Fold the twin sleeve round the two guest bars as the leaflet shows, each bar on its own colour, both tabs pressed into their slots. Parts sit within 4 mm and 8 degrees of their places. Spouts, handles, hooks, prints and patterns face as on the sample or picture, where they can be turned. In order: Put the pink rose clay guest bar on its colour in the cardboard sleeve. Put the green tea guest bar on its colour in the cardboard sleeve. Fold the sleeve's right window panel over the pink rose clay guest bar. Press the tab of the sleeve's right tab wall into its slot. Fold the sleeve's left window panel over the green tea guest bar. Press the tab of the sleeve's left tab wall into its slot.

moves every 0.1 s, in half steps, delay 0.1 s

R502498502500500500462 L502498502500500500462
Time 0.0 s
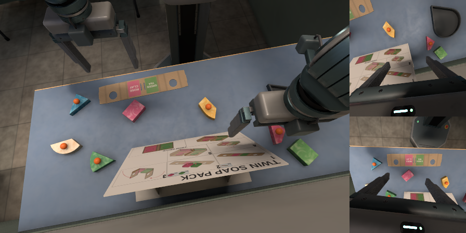C570 R447603326500600500600500505128e368547355 L544608279500600500600500505128e610551332

R502508500500514500500 L510506512500488500500
R502522496500534500500 L525518525500470500500
R502538492500554500500 L541532539500450500500
R504548488500568500500 L550540550500436500500
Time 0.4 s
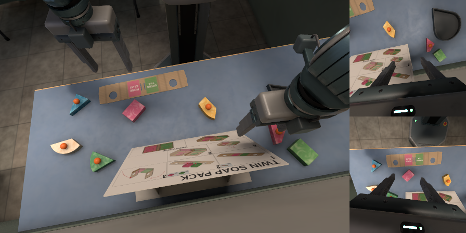C570 R447605326500600500600500496090e368548354 L546609280500600500599500514090e612551332

R504552486500574500500e504516490 L558546554500428500500
R504552486500576500500e504514490 L560548556500426500500
R504554486498578500500e504514490 L564550550500424500500
R504554486498578500500e506518488 L567552542500424502500
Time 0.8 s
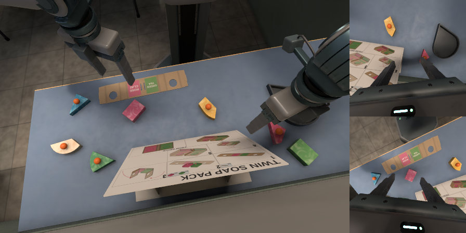C570 R448613323500600501591500458090e369550353 L555616288501600500587500549090e622554337

R504554486498578500500e506518488 L571554529500424502500
R504554486500576500500 L576552513500424502500
R504554486500576500500 L576548495500424500500e543522530
R504554488500576500500 L575546479502424500500e533520523
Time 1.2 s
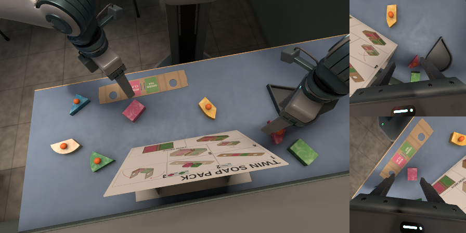C570 R448622321500600500566500425090e369553352 L566625292500600499560501580090e632558344

R502554486498578500500 L573544467502424500500
R502554486498578500500 L574542459500424500500
R502554486500578500500 L572540455500424500500
R502554486500578500500 L570538450498424500500
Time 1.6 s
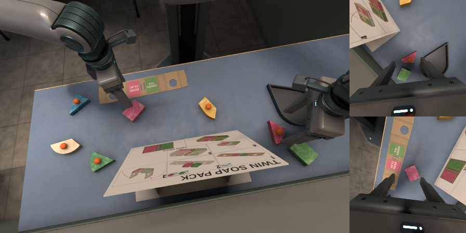C570 R449630318500600500529500404090e370556350 L577632287500600500523500597090e637562347

R502554486500578500500 L570538450500424500500
R503552484498576500500e510520486 L570540450500424498500
R503552484498576500500 L570544452500424498500e496520496
R505552484498576500500 L566548454498424498500
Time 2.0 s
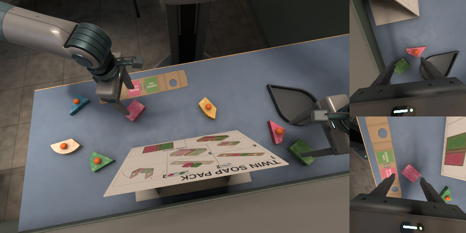C570 R449638316500600501493500400090e371560348 L586637280499600501487499599090e638565347

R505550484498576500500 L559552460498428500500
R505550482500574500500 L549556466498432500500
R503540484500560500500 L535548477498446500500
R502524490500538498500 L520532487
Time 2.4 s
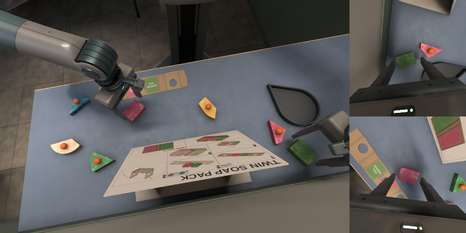C570 R450647313499600500450500413090e373563346 L597647272499600500446499584090e638569347

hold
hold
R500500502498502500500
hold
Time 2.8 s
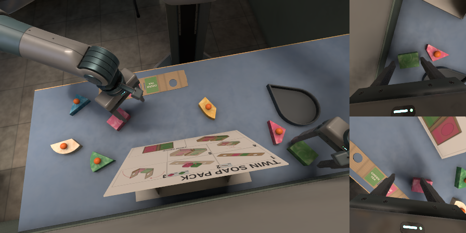C570 R450649312500600500440500420090e373565345 L598650271500600500438500578090e638571347

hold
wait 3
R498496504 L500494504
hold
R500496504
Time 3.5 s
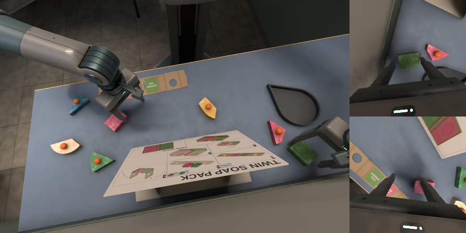C570 R450650312500600500440500420090e373565345 L599650271500600500438500578090e638571347

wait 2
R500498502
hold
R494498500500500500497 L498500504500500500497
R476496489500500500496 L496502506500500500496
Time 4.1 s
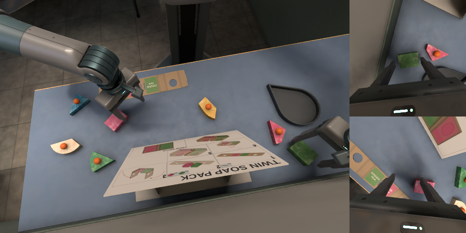C570 R450649312500600500440500420090e373565345 L599649271500600500438500578090e638571347

R455492478 L496508506500500500497
R429490463 L496518506
R417494457e469498535 L496526504
R423514459 L498526504e492510492
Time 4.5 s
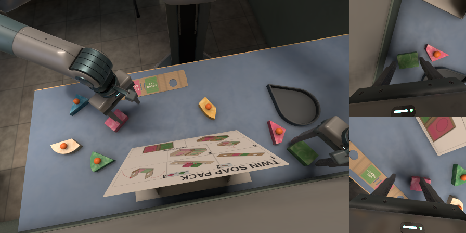C570 R445649309500600500440500420086e370565348 L598651272500600500438500578084e638572347

R441534470 L500522502
R463544483 L500516502
R480540491 L500512502
hold
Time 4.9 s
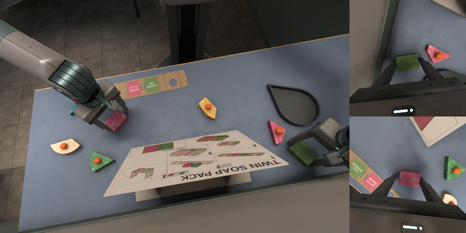C570 R435651303500600499440500420086e367566352 L598655272500600500438500578084e638573347

R496528504
R500506502
R502498504500502500497 L500498502500500500497
R502496504500502500496 L502498504500500500496
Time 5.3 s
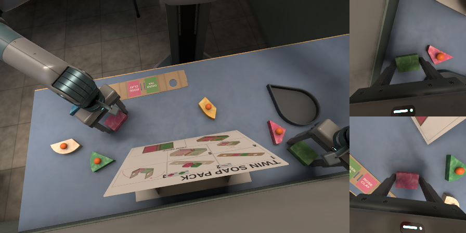C570 R433656303500600500440500420086e366568352 L598656272500600500438500578084e638574346

R502498502500500500497 L500498502
R500498502 L500498502500500500497
R500498502500500500497
L500498502500500500497
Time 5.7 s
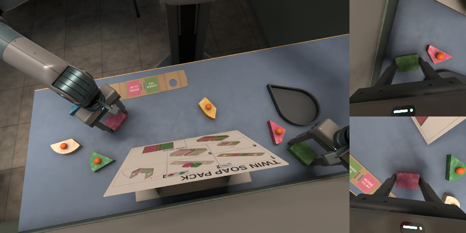C570 R434656303500600500440500420080e366568352 L598656272500600500438500578077e638574346

R500498502500500500497
L500498502500500500497
R500498502500500500497
hold
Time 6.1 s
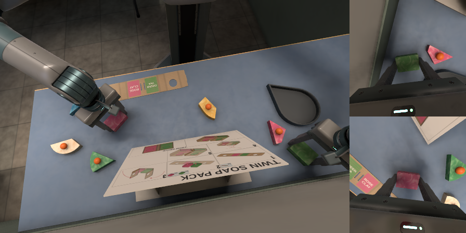C570 R433656303500600500440500420074e366568352 L598656272500600500438500578074e638574346

L500498502500500500496
L500498502500500500508
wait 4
R502476504500488500500 L496466504500506500500
R504454510500478500500 L486434509500514500500
R509432524498466500500 L459408523498522500500
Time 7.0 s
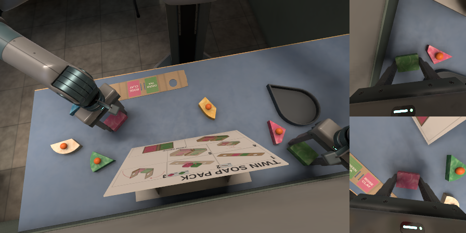C570 R434655303500600500442500419073e366568352 L598654272500600500439500579074e638573346

R515426543498458500500 L430404542500528500500
R522436561500454500500 L402428559500532500500e486460492
R527452575500452500500e494480512 L382456568500532500500
R529470585502452500500e492486512 L369480573502532500500
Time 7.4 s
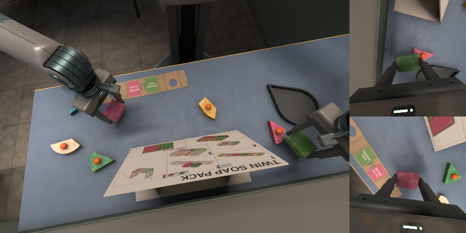C570 R436644310500600499461500408073e365564355 L587641278500600499451501587074e638567347

R533484591500452500500e496488508 L363492577502532500500
R533496595502452500500 L361496577502534500500
R535504595500452500500 L359498573500534500500
R533516593502452500500 L356498563500534502500
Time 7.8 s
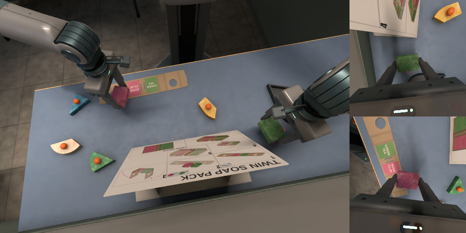C570 R441642323500600499486499401073e363562357 L566640289501600500467500594074e633564343

R531530587500452500500 L352498553500532502500
R525544573502456500500 L349498537502532502500
R520552555500460500500 L345498525502532500500
R513540534502472500500 L343498514500532500500
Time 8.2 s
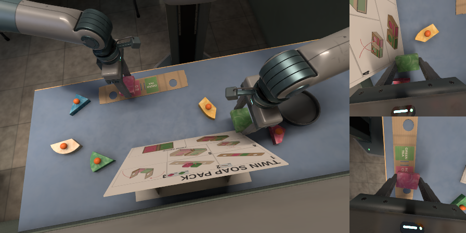C570 R445647336500600499511499401073e364564356 L543640296500600500484500599074e621564335

L346498511500532502500e372498447
L358498507498530502500e375502456
R502500504 L378496506500526502500e391502466
L416498505500518502500e421506477
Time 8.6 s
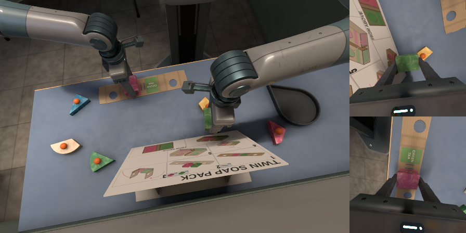C570 R446651339500600500520500402073e365567354 L519640298500600500501500600074e601564326

hold
hold
hold
hold
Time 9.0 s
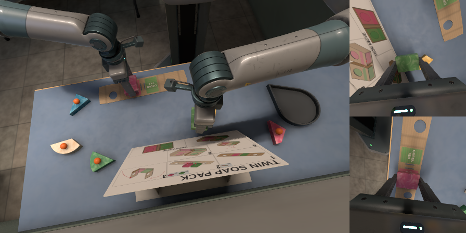C570 R446651339500600500520500402073e365567354 L511640298500600501507500600074e592564324

hold
hold
L502496502498500500500
R504504502498500500490
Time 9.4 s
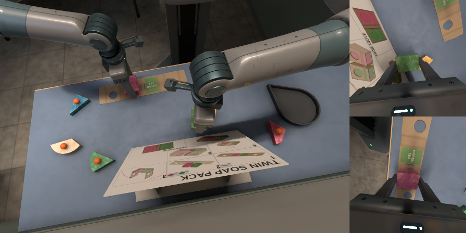C570 R446651339500600500520500402073e365567355 L511640298500600500507500600074e592564324

R508514502498500500490
R510520504500500500490
R508518502500500500490
R504514502500502500530
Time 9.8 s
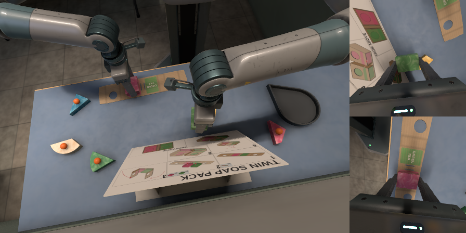C570 R447654339500600500520500402070e365569354 L511640298500600500507500600074e592564324

hold
hold
R502500502
R504486500500502496500
R504466498500504488500
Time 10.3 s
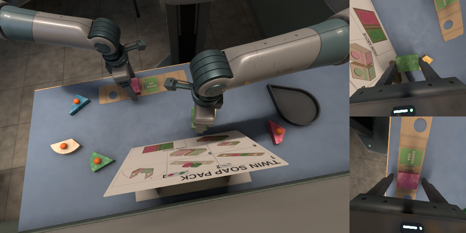C570 R447655339500600500519500402100e365570353 L511640298500600500507500600074e592564324

R500444486501510478500e460478555
R495430468501514468500
R488432448501516462460
R482444429501516458460
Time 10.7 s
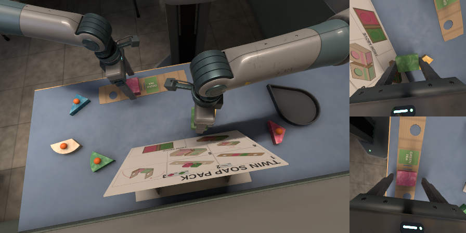C570 R447650338507600500516499401100e360567360 L511640298500600500507500600074e592564324

R477458415501518458460
R473472407501518458476
R469480403501518458500
R467484403501518458500 L502498502
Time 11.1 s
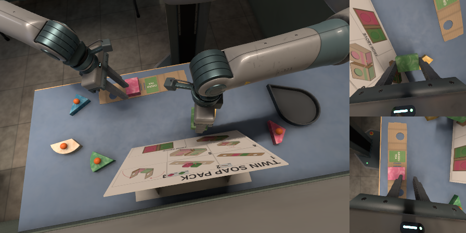C570 R444642325531595500506498400036e353569372 L511640298500600500507500600074e592564324

R469486407501518460500
R471488415499518464500
R478490435499514472500
R487492460
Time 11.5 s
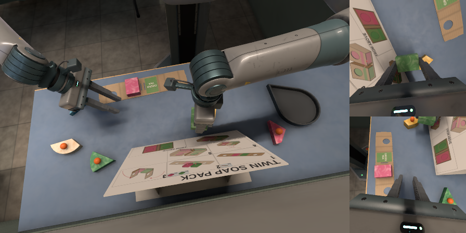C570 R439640310551586498496500400036e351572377 L511640298500600500507500600074e592564324

hold
hold
hold
hold
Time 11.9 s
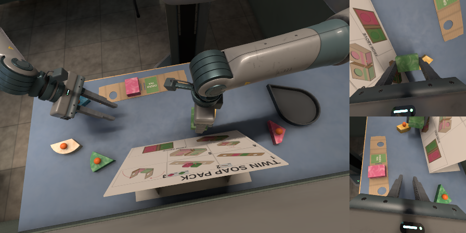C570 R437639305557582496493500400036e350573378 L511640298500600500507500600074e592564324

hold
hold
R502498504
R504498504
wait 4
B497495503
B491487507
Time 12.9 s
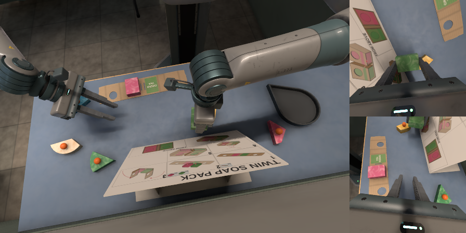C570 R437639305557582495492500400036e350573378 L511640298500600500507500600074e592564324

B485478512
B479469517
B474461522
B469454525
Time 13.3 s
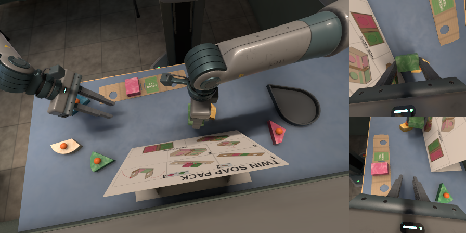C570 R434639308557582497496500400036e344573378 L507640303500600500504500600074e587564332

B466450528
B464446530
B463443532
B463442532
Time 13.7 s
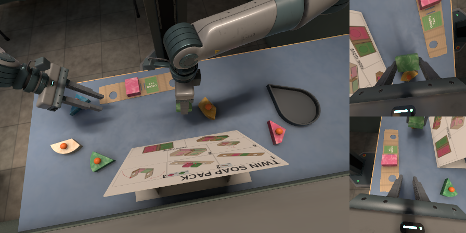C570 R423639315557582502504500400036e328573378 L497640316500600500496500600074e574564351

B463444532
B464446530
B467450528
B471456524
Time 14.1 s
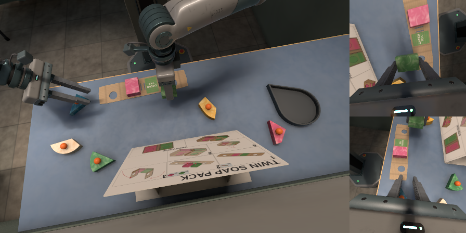C570 R410639322557582507513500401036e310573375 L483640330500600500487500599074e557564372

B475463521
B480471517
B486479512
B492489506
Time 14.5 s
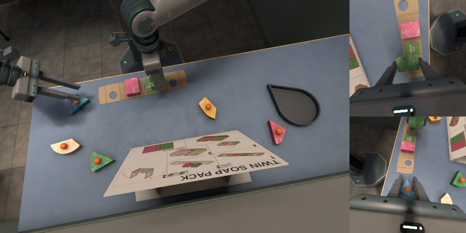C570 R401639326556582511519500402036e298573372 L474640338500600500481500598074e545564385

hold
hold
hold
hold
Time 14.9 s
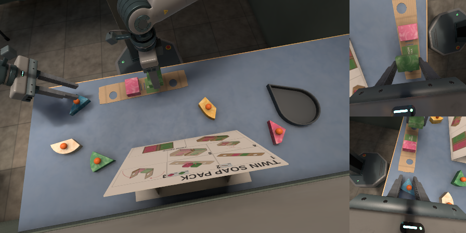C570 R399639327556582512521500402036e295573372 L472640340500600500479500598074e543564388

hold
hold
hold
hold
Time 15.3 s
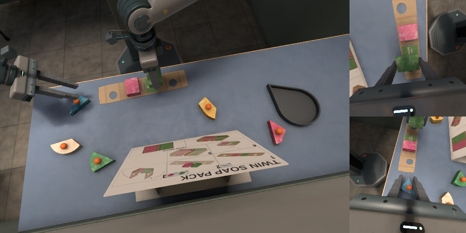C570 R399639327556582512520500402036e295573372 L472640340500600500479500598074e542564387

L494514506
L484532510
L474552515500502500500
L470564515
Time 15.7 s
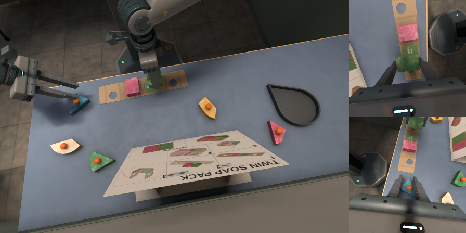C570 R399639327556582512521500402036e295573372 L471642340500600500479500598074e542565387

L474566515
L479562512
L487544508
L494528506500502500523
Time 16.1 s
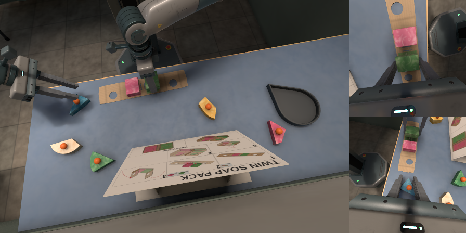C570 R399639327556582512521500402036e295573372 L467652342500600500480500598074e539572385

hold
hold
hold
L497498501
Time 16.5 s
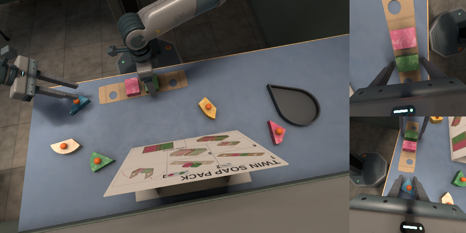C570 R399639327556582512521500402036e295573372 L466655343500600500481500598097e538574385

L482490498
L460482493
L428480487e434490470
L401484482e409492462
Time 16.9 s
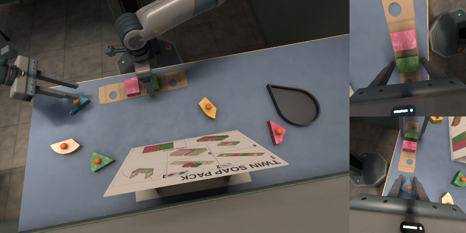C570 R399639327556582512521500402036e295573372 L464654342500600500481500598097e537574384

L381490478e389498459
L373496477e380502461
L371500476499498502500
L375506478
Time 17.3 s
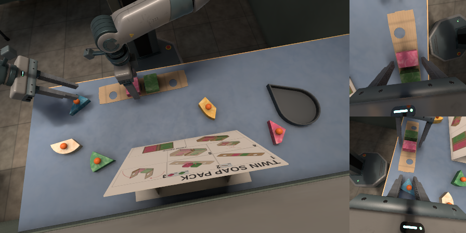C570 R399639327556582512521500402036e295573372 L447653339500600500481500598097e521573378

L391514481
L412522486
L442524489
L466520495
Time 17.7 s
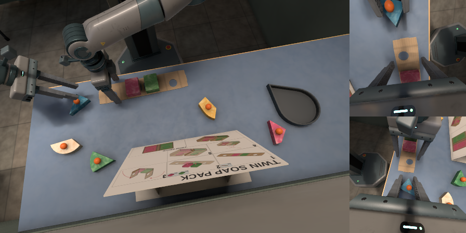C570 R399639327556582512521500402036e295573372 L429655335500600501480499598097e504575374

hold
L493506502
hold
L497506503500500500500
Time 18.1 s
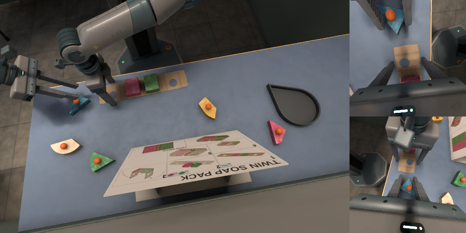C570 R399639327556582512521500402036e295573372 L425657334500600500480500598097e500577374

hold
hold
L497506503499500502494
hold
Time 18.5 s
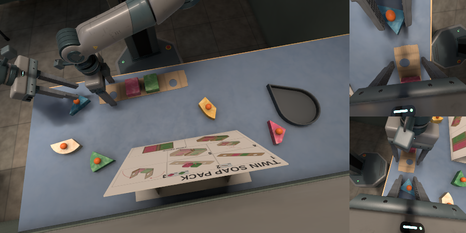C570 R399639327556582512521500402036e295573372 L425657334500600500480500598096e499577374

L499506502499500502494
hold
L499506502500500500494
hold
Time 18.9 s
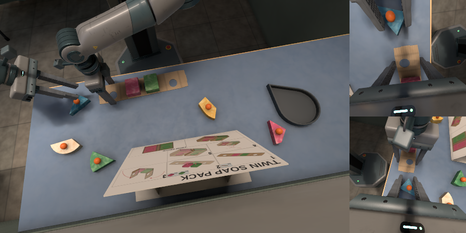C570 R399639327556582512521500402036e295573372 L425657334500600500480500598085e499577374

L501504503499500502500
R503500503 L501498503498500508500
R505502504501500498500 L501492503497500516494
R509504505501500496500 L503490503494500523500
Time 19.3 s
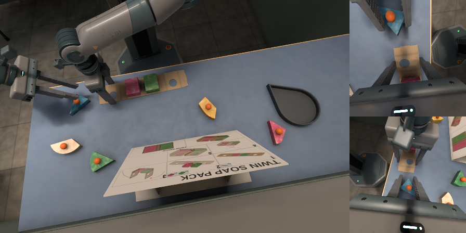C570 R399639327556582512521500402036e295573372 L425657334499600500480500598083e500577374

R512506508502500494500 L503486503494500530500
R516510509500500494500 L505486504494500532500
R518512510501500492500 L503486503493500534500e575522516
R522516511501500490500 L503488503493500534500e577528521
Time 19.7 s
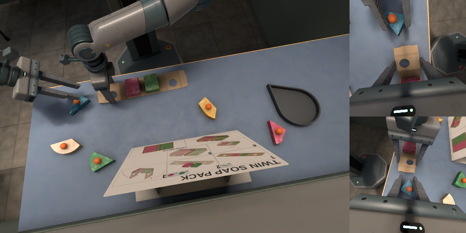C570 R401640327558581512521500402036e295574372 L425655334486599497480500598083e510580375

R525518513502500488500 L503486503493500535500
R527520513502500488500 L505486504493500535500
R527522513504500489500 L505488504492500537500
R527520513504500489500 L505488504493500535500
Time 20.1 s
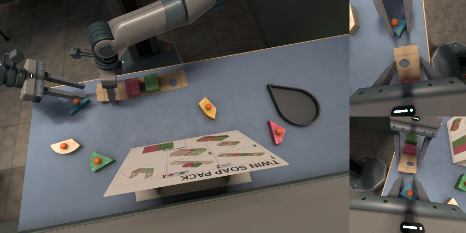C570 R404643329563577513521500402036e296576371 L425654334468595493480500598083e522584379

R523518512501500490500 L505490504493500535500
R522514511501502490500 L506490502493500534500
R518512510501502492500 L505492504493500534500
R514508509502500494500 L506492502494500532500
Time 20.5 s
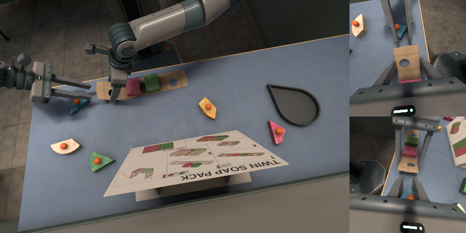C570 R408647330567573514520500402036e296578371 L426652334451587490480500598083e533592384

R513504506501500496500 L505492504495500528500
R523492507 L504494501496500520500
R535478509
R549468512 L501498503
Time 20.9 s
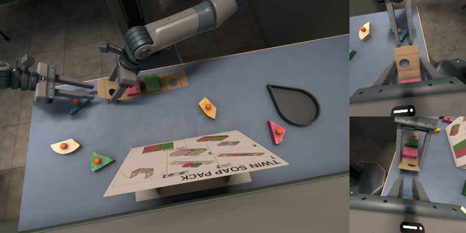C570 R410648331569571514520500402036e297579371 L427651334439578487480500598083e540599389

R554464514
R558468515
R560472516
R560480516
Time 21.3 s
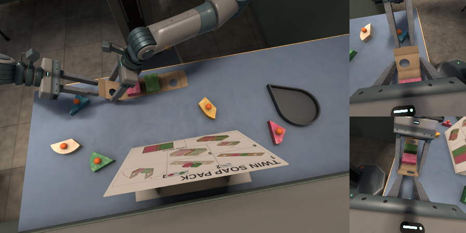C570 R417643333569571514520500402036e300578367 L427651334437577487480500598083e540600390

R556490514e532494468
R547508511
R533522509
R517532506
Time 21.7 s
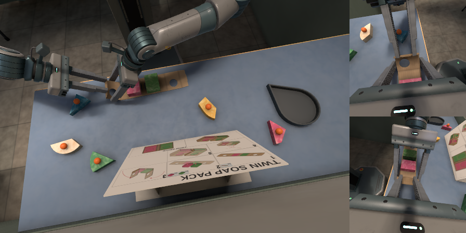C570 R426641334569571514520500402036e305577362 L427651334437577487480500598083e540600390

R503534503
R499526502
R497516503
hold
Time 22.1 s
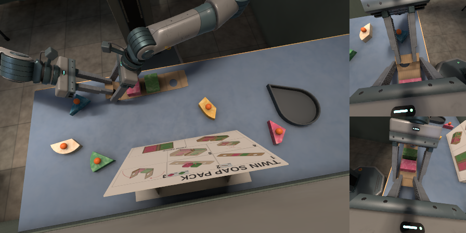C570 R428646335569571514520500402036e306579361 L426651334437577487480500598083e540600390

R499502502
hold
hold
hold
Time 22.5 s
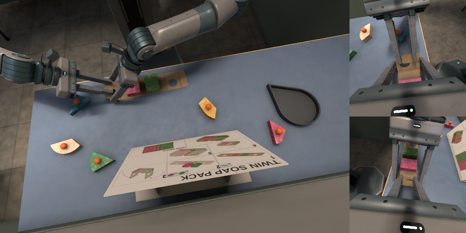C570 R428647335569571514520500402036e306580361 L426651334437577487480500598083e540600390

hold
hold
R503484503
R505468504
R496456501
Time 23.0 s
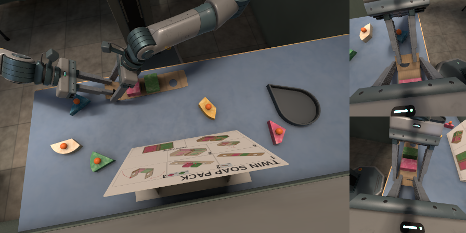C570 R427647335569571514520500402036e306580361 L426651334437577487480500598083e540600390

R482456498500500500540
R470474496500500500540
R464494494500500500540
R468510496500500500525
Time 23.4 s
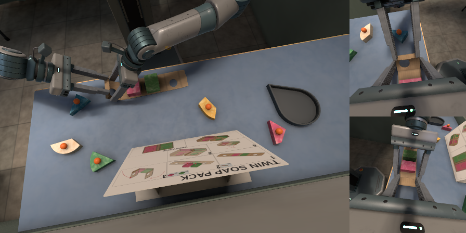C570 R426641334569571514520500402068e304578363 L427651334437577487480500598083e540600390

R478516497
R490518499
R499520502
R509526505
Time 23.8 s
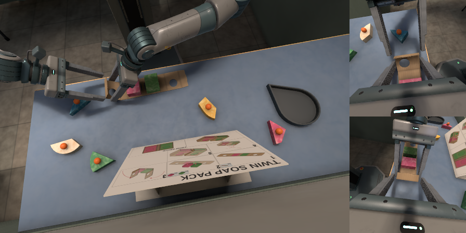C570 R421643333569571514520500402093e302579365 L427651334437577487480500598083e540600390

R515532505
R513526504
Re512502489
hold
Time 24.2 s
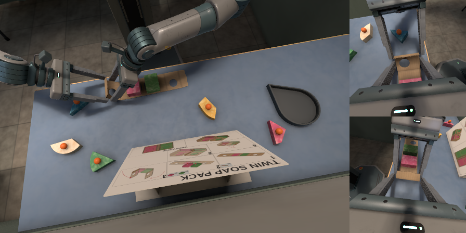C570 R423648334569571514520500402093e303581364 L427651334437577487480500598083e540600390

R503500503500500500497
hold
hold
R501498503500500500497
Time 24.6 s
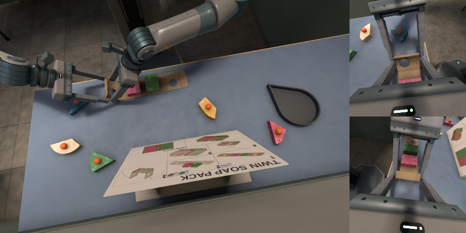C570 R423649334569571514520500402090e304580363 L427651334437577487480500598083e540600390

hold
R501496503500500500497
hold
R501498503500500500497
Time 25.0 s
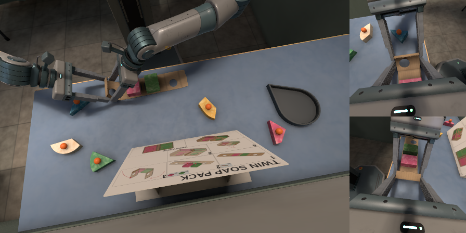C570 R423649334569571514520500402084e304580363 L427651334437577487480500598083e540600390

hold
R499498502498500499497
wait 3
R501498503
L501498503500500500515
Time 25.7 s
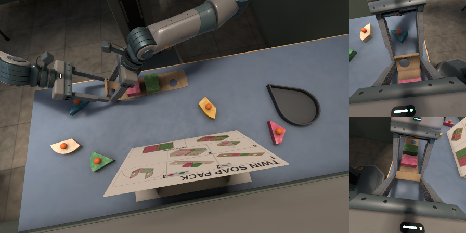C570 R423649334569570514520500402083e304580364 L427651334437577487480500598083e540600390

hold
hold
hold
L505498504499500502500
L527498509e525500514
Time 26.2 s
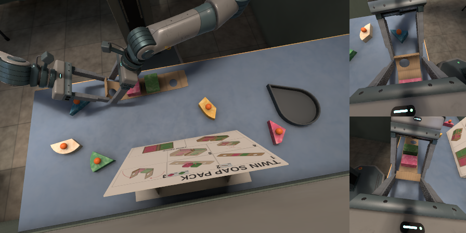C570 R423649334570570514520500402083e303580364 L427651334437577487480500598098e540600390

L556500514498500506500e551504531
L594500521499500508500
R501498503499500502500 L622500527499500510500
L639500531499500510500
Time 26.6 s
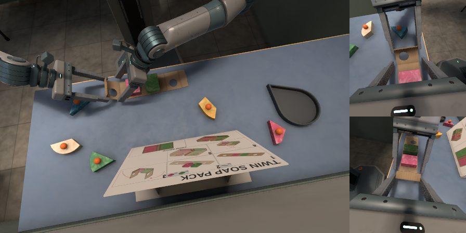C570 R423649334570570514520500402083e303580364 L435651336435575487480500598098e547600394

L645500533499500510495
L641504532
L627512529498500506500
L592518522499500504500e553510564
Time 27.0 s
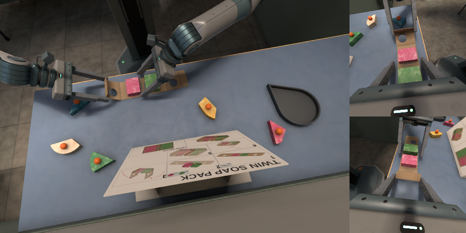C570 R423649334569571514520500402083e304580364 L457652341432572486480500598093e563603408

L556522514
L525516508
hold
L503504503
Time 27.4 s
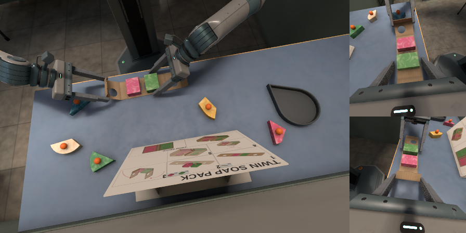C570 R423649334569571514520500402083e304580364 L467655343431570485480500598093e570605416

L503502503500500500494
hold
hold
L501502503501500498494
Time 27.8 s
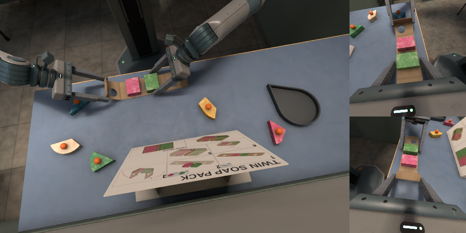C570 R423649334569571514520500402083e304580363 L467655343430570486480500598087e570605417

hold
L501502503501500498494
hold
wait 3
R511490504496500511500
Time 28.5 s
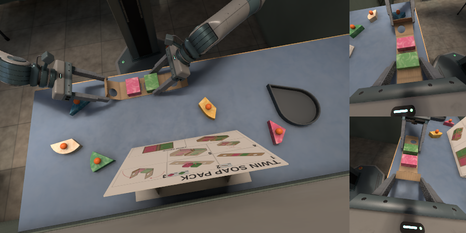C570 R423649334569571514520500402083e304580363 L467655343430570486480500598083e570605416

R523480508495500522500
R537468510
R549462512498498514500
R561460514
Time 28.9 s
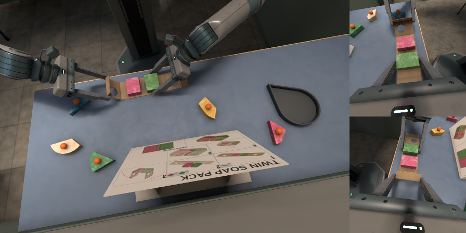C570 R426646335563577513520500402084e307577360 L467655343431571486480500598083e570605417

R572462517
R582470519
R588480521e566488452
R588496521e570492454
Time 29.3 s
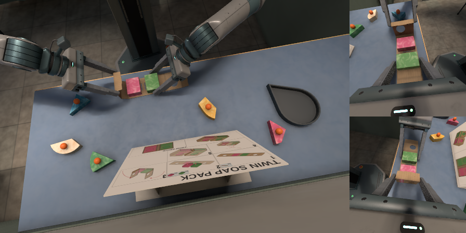C570 R437641337561578513520500402084e314574354 L467655343431571486480500598083e570605417

R582510521
R570522519
R556526514
R536520512
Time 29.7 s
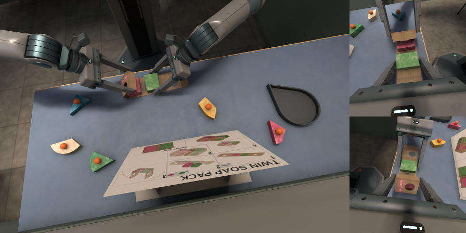C570 R449642339561578513520500402084e325573348 L467655343431571486480500598083e570605416

R521512507 L497502501500500500500
hold
hold
hold
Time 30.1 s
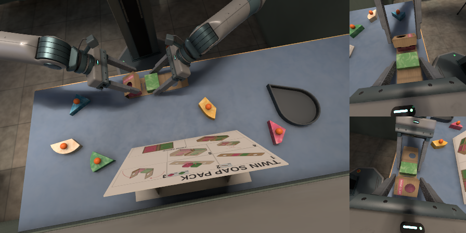C570 R453644340561578513520500402083e329574345 L467655343431570486480500598083e570605417

hold
R505506504496500511500
R509510505495500522506
R513514506492500531500
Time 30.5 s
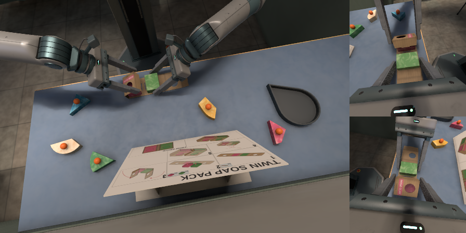C570 R453645340560579513520500402083e330574345 L467655343431571486480500598083e570605417

R511516504493500535500
R508518503491500539500
R503518503491500539500e593454472
R501518503491500539500
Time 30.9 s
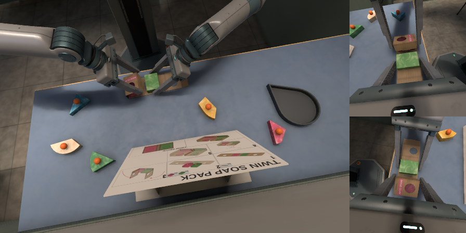C570 R455648340544589509520500402083e341568341 L467655343430570486480500598083e570605416

R499516502492498537500
R499512502493498527500
hold
hold
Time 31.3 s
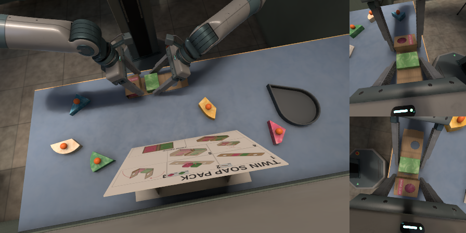C570 R455650340527596506520500402083e354562337 L467655343430570486480500598083e570605416

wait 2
R499498502
hold
R497498501
R496500501
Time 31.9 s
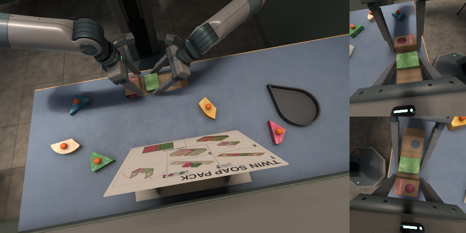C570 R455651340525597505520500402083e356561337 L467655343430570486480500598083e570605417

R496502501
R497504501
R499506502
R501510503
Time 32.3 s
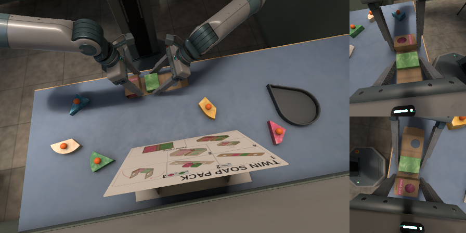C570 R454651340525597505520500402083e355561337 L467655343430570486480500598083e570605417

R501510503
hold
hold
hold
R499498502
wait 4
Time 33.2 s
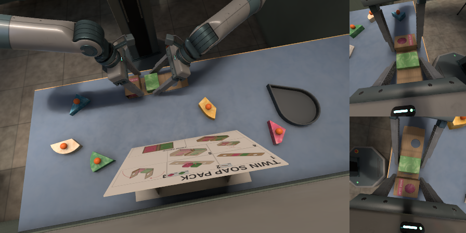C570 R454652340526597505520500402083e356562337 L467655343430570486480500598083e570605417

hold
hold
hold
R499498502500500500514 L499502502501500498515
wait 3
L501498503
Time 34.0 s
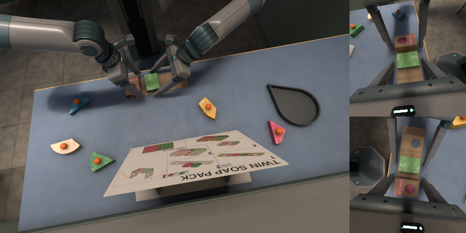C570 R454652340525597505520500402097e356562337 L467655343431571486480500598098e570605416

L509482505501500498500
R506500502 L523464507501500496500
R527500509498500506500 L554452514501500492500
R554500514498500512500 L586450520501500490500
R588498521496500518500 L610456526502500488500
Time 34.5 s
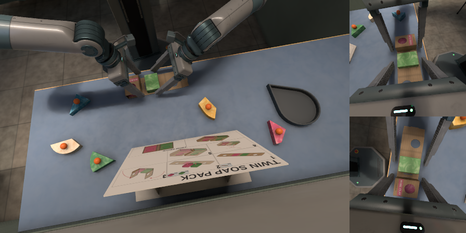C570 R455652340525597505520500402097e357562337 L470651343432572486480500598098e572602417

R612494524494500523500 L623462528502500488500
R627492529494500525500e690476504 L627466529502500488500
R629496530494500525500 L627468529504500489460e544456557
R613514527494500523500 L625466529504500489460e541456556
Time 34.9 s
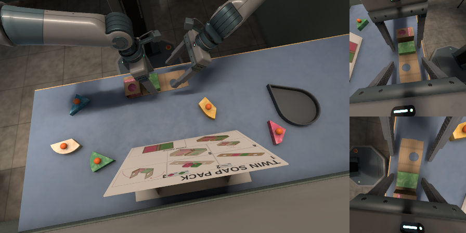C570 R470652343514599503520500402097e380559335 L488645347437576486479500598098e580596426

R591530524495500522500 L622468527504502487460
R560536516495500515500 L606472524502502488473
R533530509497500509500 L584476519501502490500
R513518504 L553484513
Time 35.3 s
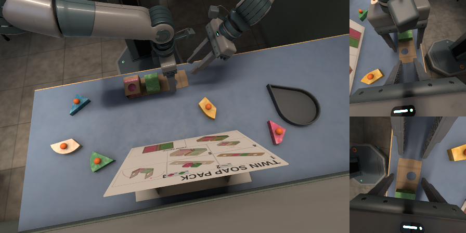C570 R486655347502600501520501402097e405559339 L508640351441580488480500598036e586589435

L527490507501500496500
hold
hold
hold
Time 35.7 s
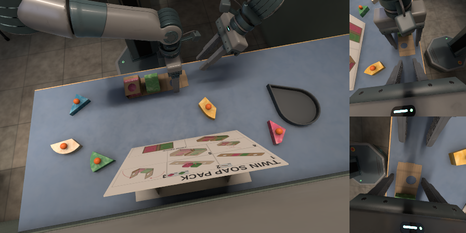C570 R488657347500600500520500402097e408561340 L514639353443582488480500598036e588587438

hold
R497502501500500500494
hold
R497502501500500500494
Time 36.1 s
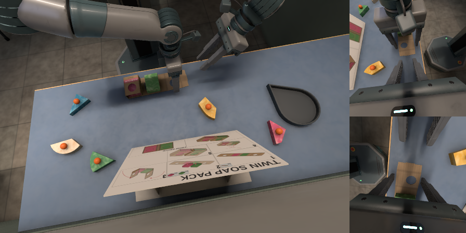C570 R488657347500600500520500402091e408561340 L515639353444582488480500598036e588587438

R497502501500500500494
R497502501500500500494
R497502501500500500494
hold
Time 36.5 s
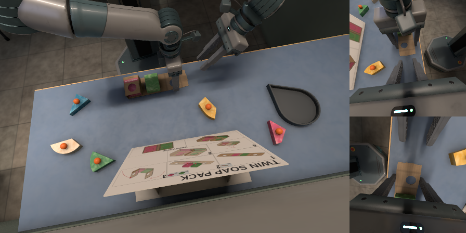C570 R488657347500600500520500402083e408561340 L515639353444582489480500598036e588587438

hold
R497500501501500498494
R497496501501500490500 L496500501
R499492502504500482500 L492502499499500502500
R497490501504500476500 L487506500499500504500
R497488501505500472500 L484508499498500506500
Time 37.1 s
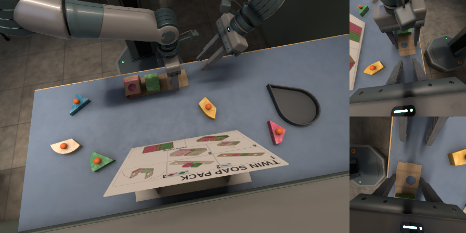C570 R489657347503600501520500402083e406561339 L515639353443582489480500598036e587588438

R496486501506500468500 L482512498498500506500
R497486501507500466500 L478514497497500508500
R496486501507500465500 L473518498499500510500
R496488501507500465500 L470520496498500512500
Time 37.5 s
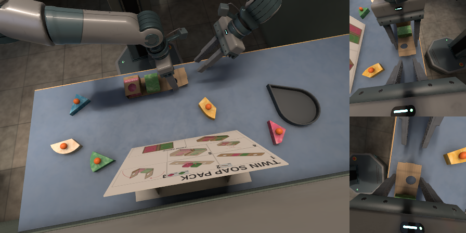C570 R488655347521598504520500402083e395563336 L512641352440579488480500598036e587590438

R496488501507500465500 L470522496498500512500
R496488501507500465500 L470524496498500512500
R494488500507500465500 L472522495496498511500
R494488500507500465500 L474518496497498509500
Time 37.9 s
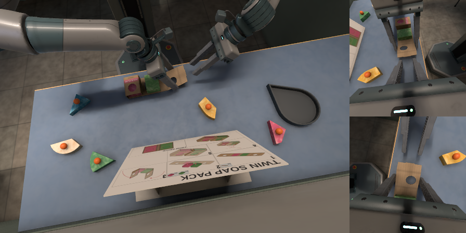C570 R488653347539592508520500402083e382568334 L507645351435575487480500598036e586594438

R494490500507500465500 L478514495497500509500
R494490500507500466500 L480512498497500508500
R492492499506500468500 L484510499
R493492502507500473500e445534507 L484504499499500504500
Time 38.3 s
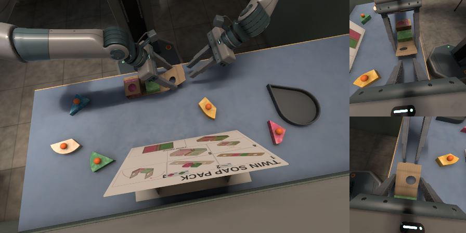C570 R487652347555583511520500402083e369575334 L504648350432572486480500598036e585597438

Re465522505 L476492496
L462478494
R497498501501500496500 L450468492
L444466490
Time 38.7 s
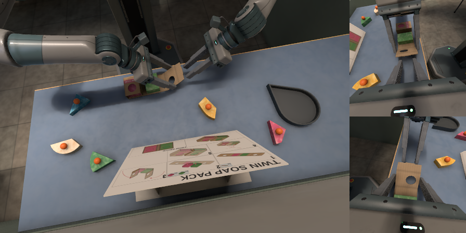C570 R487651347562577513520500402083e362579335 L500646350431571486480500598036e585598436

L441468489
L439474488
L438480490
L444492492e480496464
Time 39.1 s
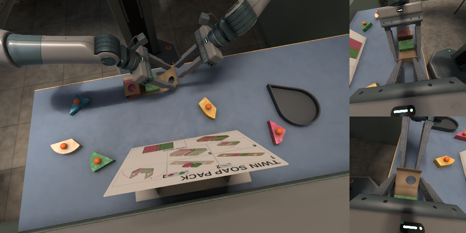C570 R486651347563577512520500402083e361579336 L492642348431571486480500598036e582597431

L454508493
L470524496
L484532499
L496536501
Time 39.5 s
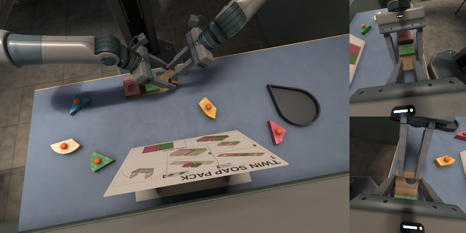C570 R486651347563577513520500402083e361579336 L485643347431571486480500598036e580597427

L501526503
hold
L501506503
L501502503
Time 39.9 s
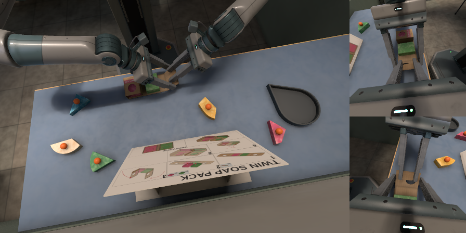C570 R487651347563577513520500402083e362579335 L485647347431570486480500598036e579599427

hold
hold
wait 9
L497486501
L497470501
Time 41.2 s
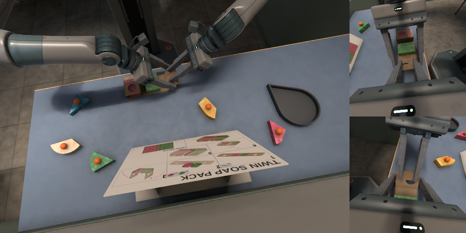C570 R487651347563577513520500402083e362579335 L485647347430570486480500598036e579599427

L506456502
L519456506500500500540
L531474508500500500540
L537496510500500500540
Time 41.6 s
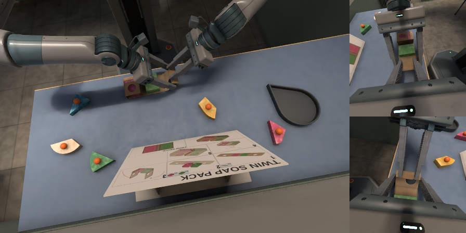C570 R487651347563577513520500402083e361579335 L486642347431571486480500598049e580597427

L531510508500500500516
L522518505
L509518503
L499520502
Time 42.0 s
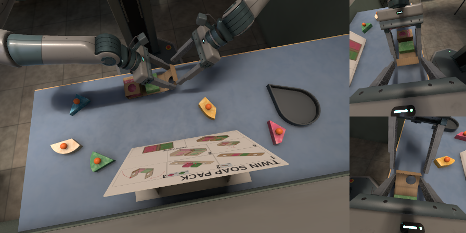C570 R487651347563577513520500402083e361579335 L491643348431571486480500598092e582597430

L491526501
L485532499
L485526499
hold
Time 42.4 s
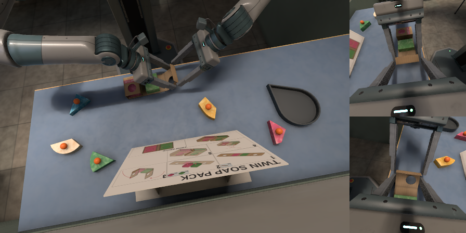C570 R487651347563577513520500402083e361579335 L491647348431571486480500598092e581599430

hold
L497500501500500500497
hold
L499498502500500500497
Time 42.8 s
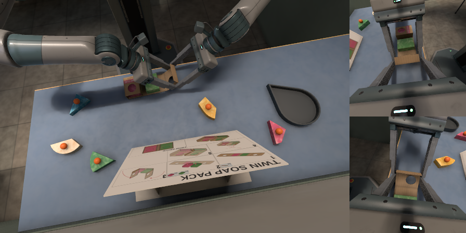C570 R487651347563577513520500402083e361579335 L489649347431571486480500598089e581600430

hold
L499498502500500500497
hold
L499498502500500500497
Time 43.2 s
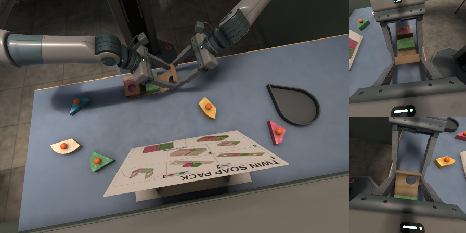C570 R487651347563577513520500402083e361579335 L490649347431571486480500598084e581600430

hold
hold
hold
R499498502500500500515
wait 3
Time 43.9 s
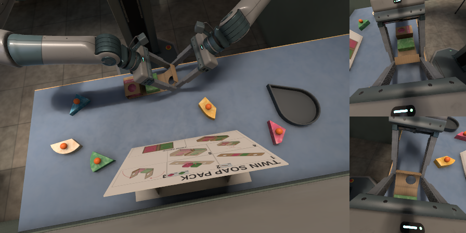C570 R487651347563577513520500402098e362579335 L490649347430570486480500598083e581600430

R489498501
R470498496501500498500
R442496489501500496500
R415494485502500494500
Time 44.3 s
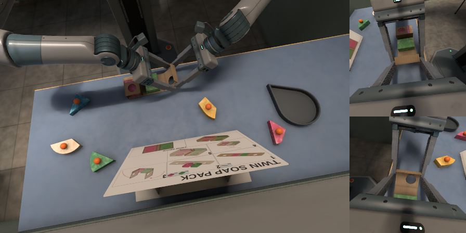C570 R485651347563577513520500402098e360579336 L490649347430570486480500598083e581600430

R395494480502500492500
R383494478502498492500
R379494477501498492495e378512544
R380494475501498492500e381508549
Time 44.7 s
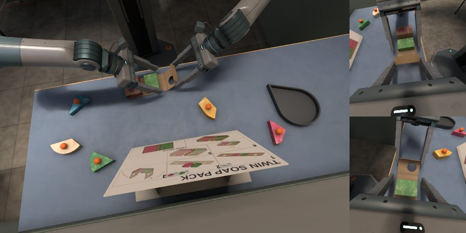C570 R471650344565574514520500402098e344581340 L490649347430570486480500598083e581600430

R389494478501500492500
R405494481502500494500
R430496488
R460496493 L499500502
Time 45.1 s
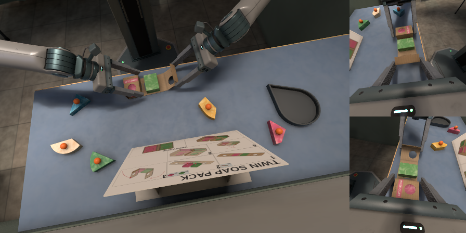C570 R454650340568572514521500402093e326582347 L490649347430570486480500598083e581600430

L499500502
hold
R497498501500500500494
hold
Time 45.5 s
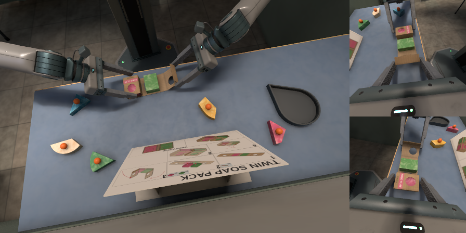C570 R449650339569571515521500402093e322582350 L489649347430570486480500598083e581600430

R499498504501500498494
hold
R501498503500500500494
hold
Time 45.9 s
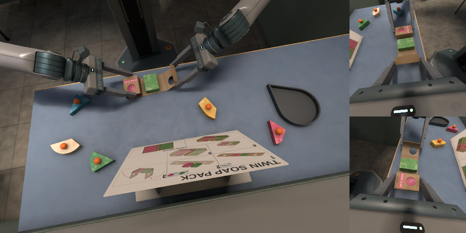C570 R448649339569571515521500402083e321583350 L489649347430570486480500598083e581600430

R501500503
R501502503
R499504502
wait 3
L490490499502498488500
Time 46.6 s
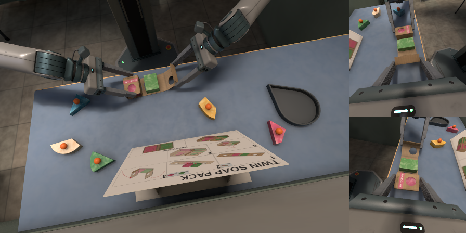C570 R448650339569571515521500402083e322583350 L489649347431571486480500598083e581600430

L480480498505498478500
L466468493505498478500
L453462491
L441460489e475470450
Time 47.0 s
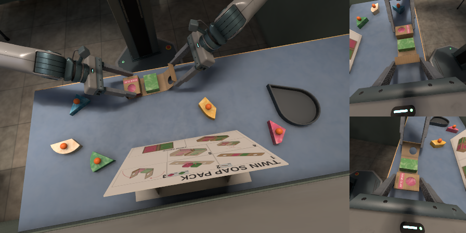C570 R448650339569571515521500402083e321583350 L488647347436576486479500598084e579596426

L428460487
L419468484
L413480484
L413496484
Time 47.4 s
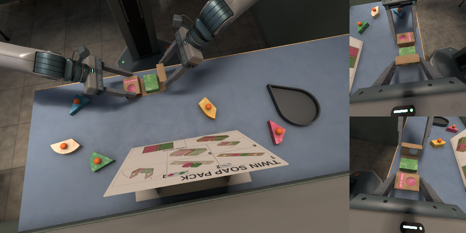C570 R448650338569571515521500402083e321583350 L478641345439578486478500598084e575592418

L419510484
L428522487
L442528489
L462522494
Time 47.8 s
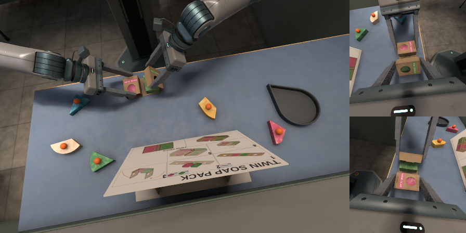C570 R448650338569571515521500402083e321583350 L465642342439578487479500598084e568593409

hold
hold
hold
hold
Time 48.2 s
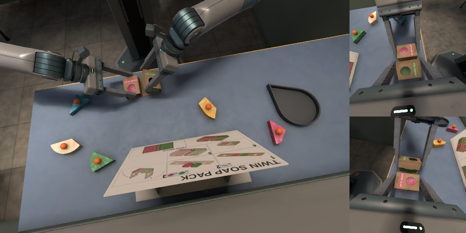C570 R448650338569571515521500402083e321583350 L460644341439578487479500598084e565594407

L496506501502500488496
L492510499506500477500
L489514501507500466500
L490516499508500463500e447448443
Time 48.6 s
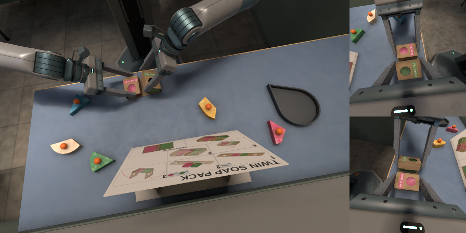C570 R448650339569571515521500402083e321583350 L460645341442580488479500598083e563593405

L496516501507500460500e445444444
L497518501507500460500e440444445
L499518502507500460500e432450444
L501516503508500463500
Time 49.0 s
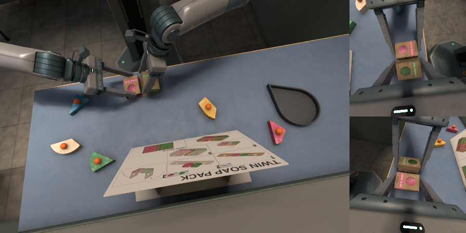C570 R448650339569571515521500402083e321583350 L458648341459591491478500598083e555585396

L502512501505500472500
hold
hold
hold
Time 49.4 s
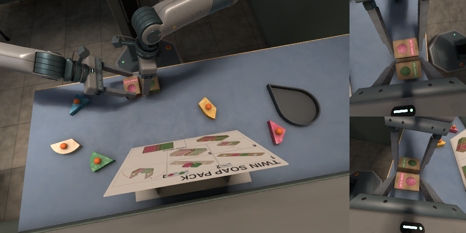C570 R448650338569571515521500402083e322583350 L458651341475597495478500598083e547579390

hold
L501498503
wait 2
L503500503
hold
L503504503
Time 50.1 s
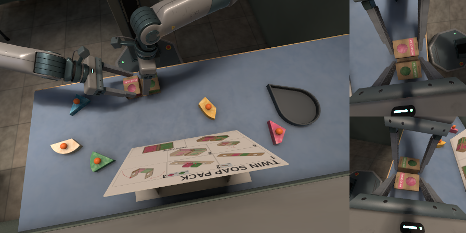C570 R448650338569571515521500402083e321583350 L458651341475597495478500598083e547579390

L501506503
L499510502
L499510502
hold
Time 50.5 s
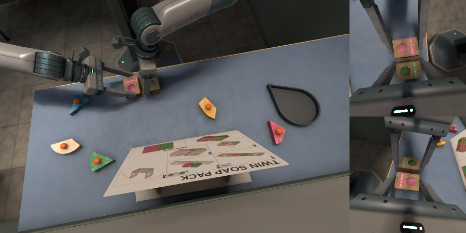C570 R448650338569571515521500402083e321583350 L459651341476597495478500598084e547579390

hold
R501498503500500500500 L501498503
hold
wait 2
R501498503500500500515 L501498503500500500515
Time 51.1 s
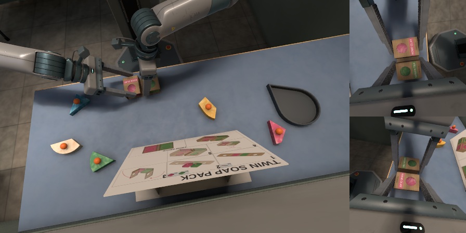C570 R448650338569571515521500402083e321583350 L458652341476597494478500598083e547580390

hold
hold
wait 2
R497482501498500506500 L506478502501500498500
R489462501497500509530 L513454504502500494530
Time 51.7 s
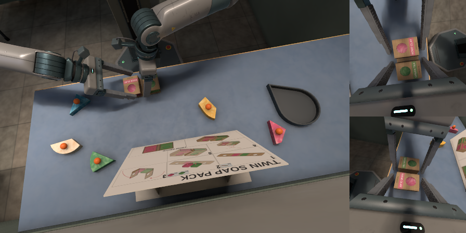C570 R448650339569570515521500402098e321583350 L459652341476597495478500598098e547580390

R470434496496500518500 L539424511501500490500
R444414492494500523500 L568406518502500486500
R418404486495500528500 L596398523503500484500
R403404481494498530500 L611400528503500484500e552424540
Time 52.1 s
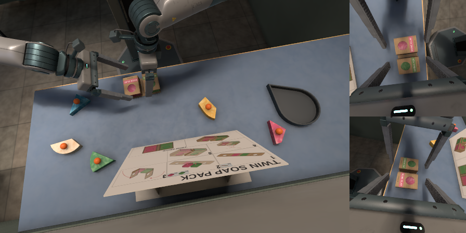C570 R445642338564575514521500402128e320577350 L463643341480598495478500598128e548573391

R403416481495498528500 L609412527504500487500
R415430483494498523500e472450522 L596426523504500489500
R440452491496500518500e482462515 L568448518503502491500
hold
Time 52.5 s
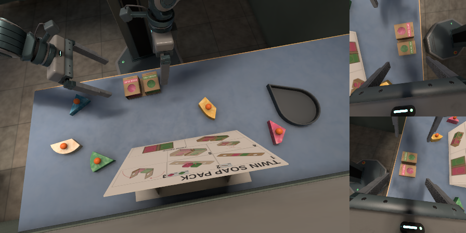C570 R430628334553584511521500402128e314567355 L479629345487599497478500598128e557563397

hold
R496496501
hold
hold
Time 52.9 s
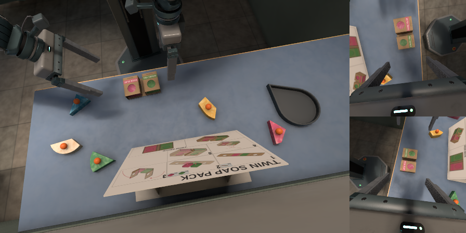C570 R426625334549587510521500402128e313564356 L484625346490599498479500598128e559560399

hold
hold
hold
L503500503
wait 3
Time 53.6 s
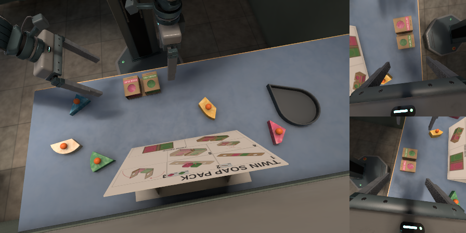C570 R426625333549587510521500402128e313564356 L484626346490599498479500598128e559560399

hold
hold
hold
hold
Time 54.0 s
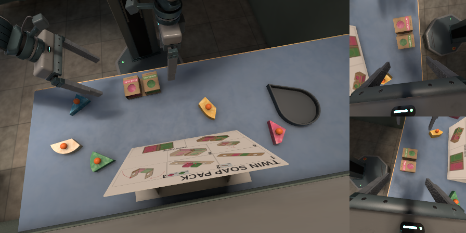C570 R426625333549587510521500402128e313564356 L484626346490599498479500598128e559560399

hold
hold
hold
hold
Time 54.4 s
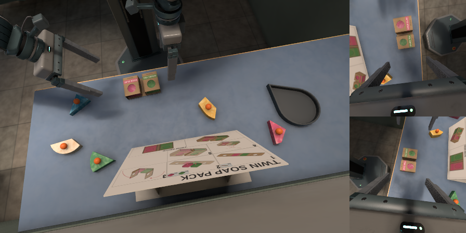C570 R426625333549587510521500402128e313564356 L484626346490599498479500598128e559560399

done
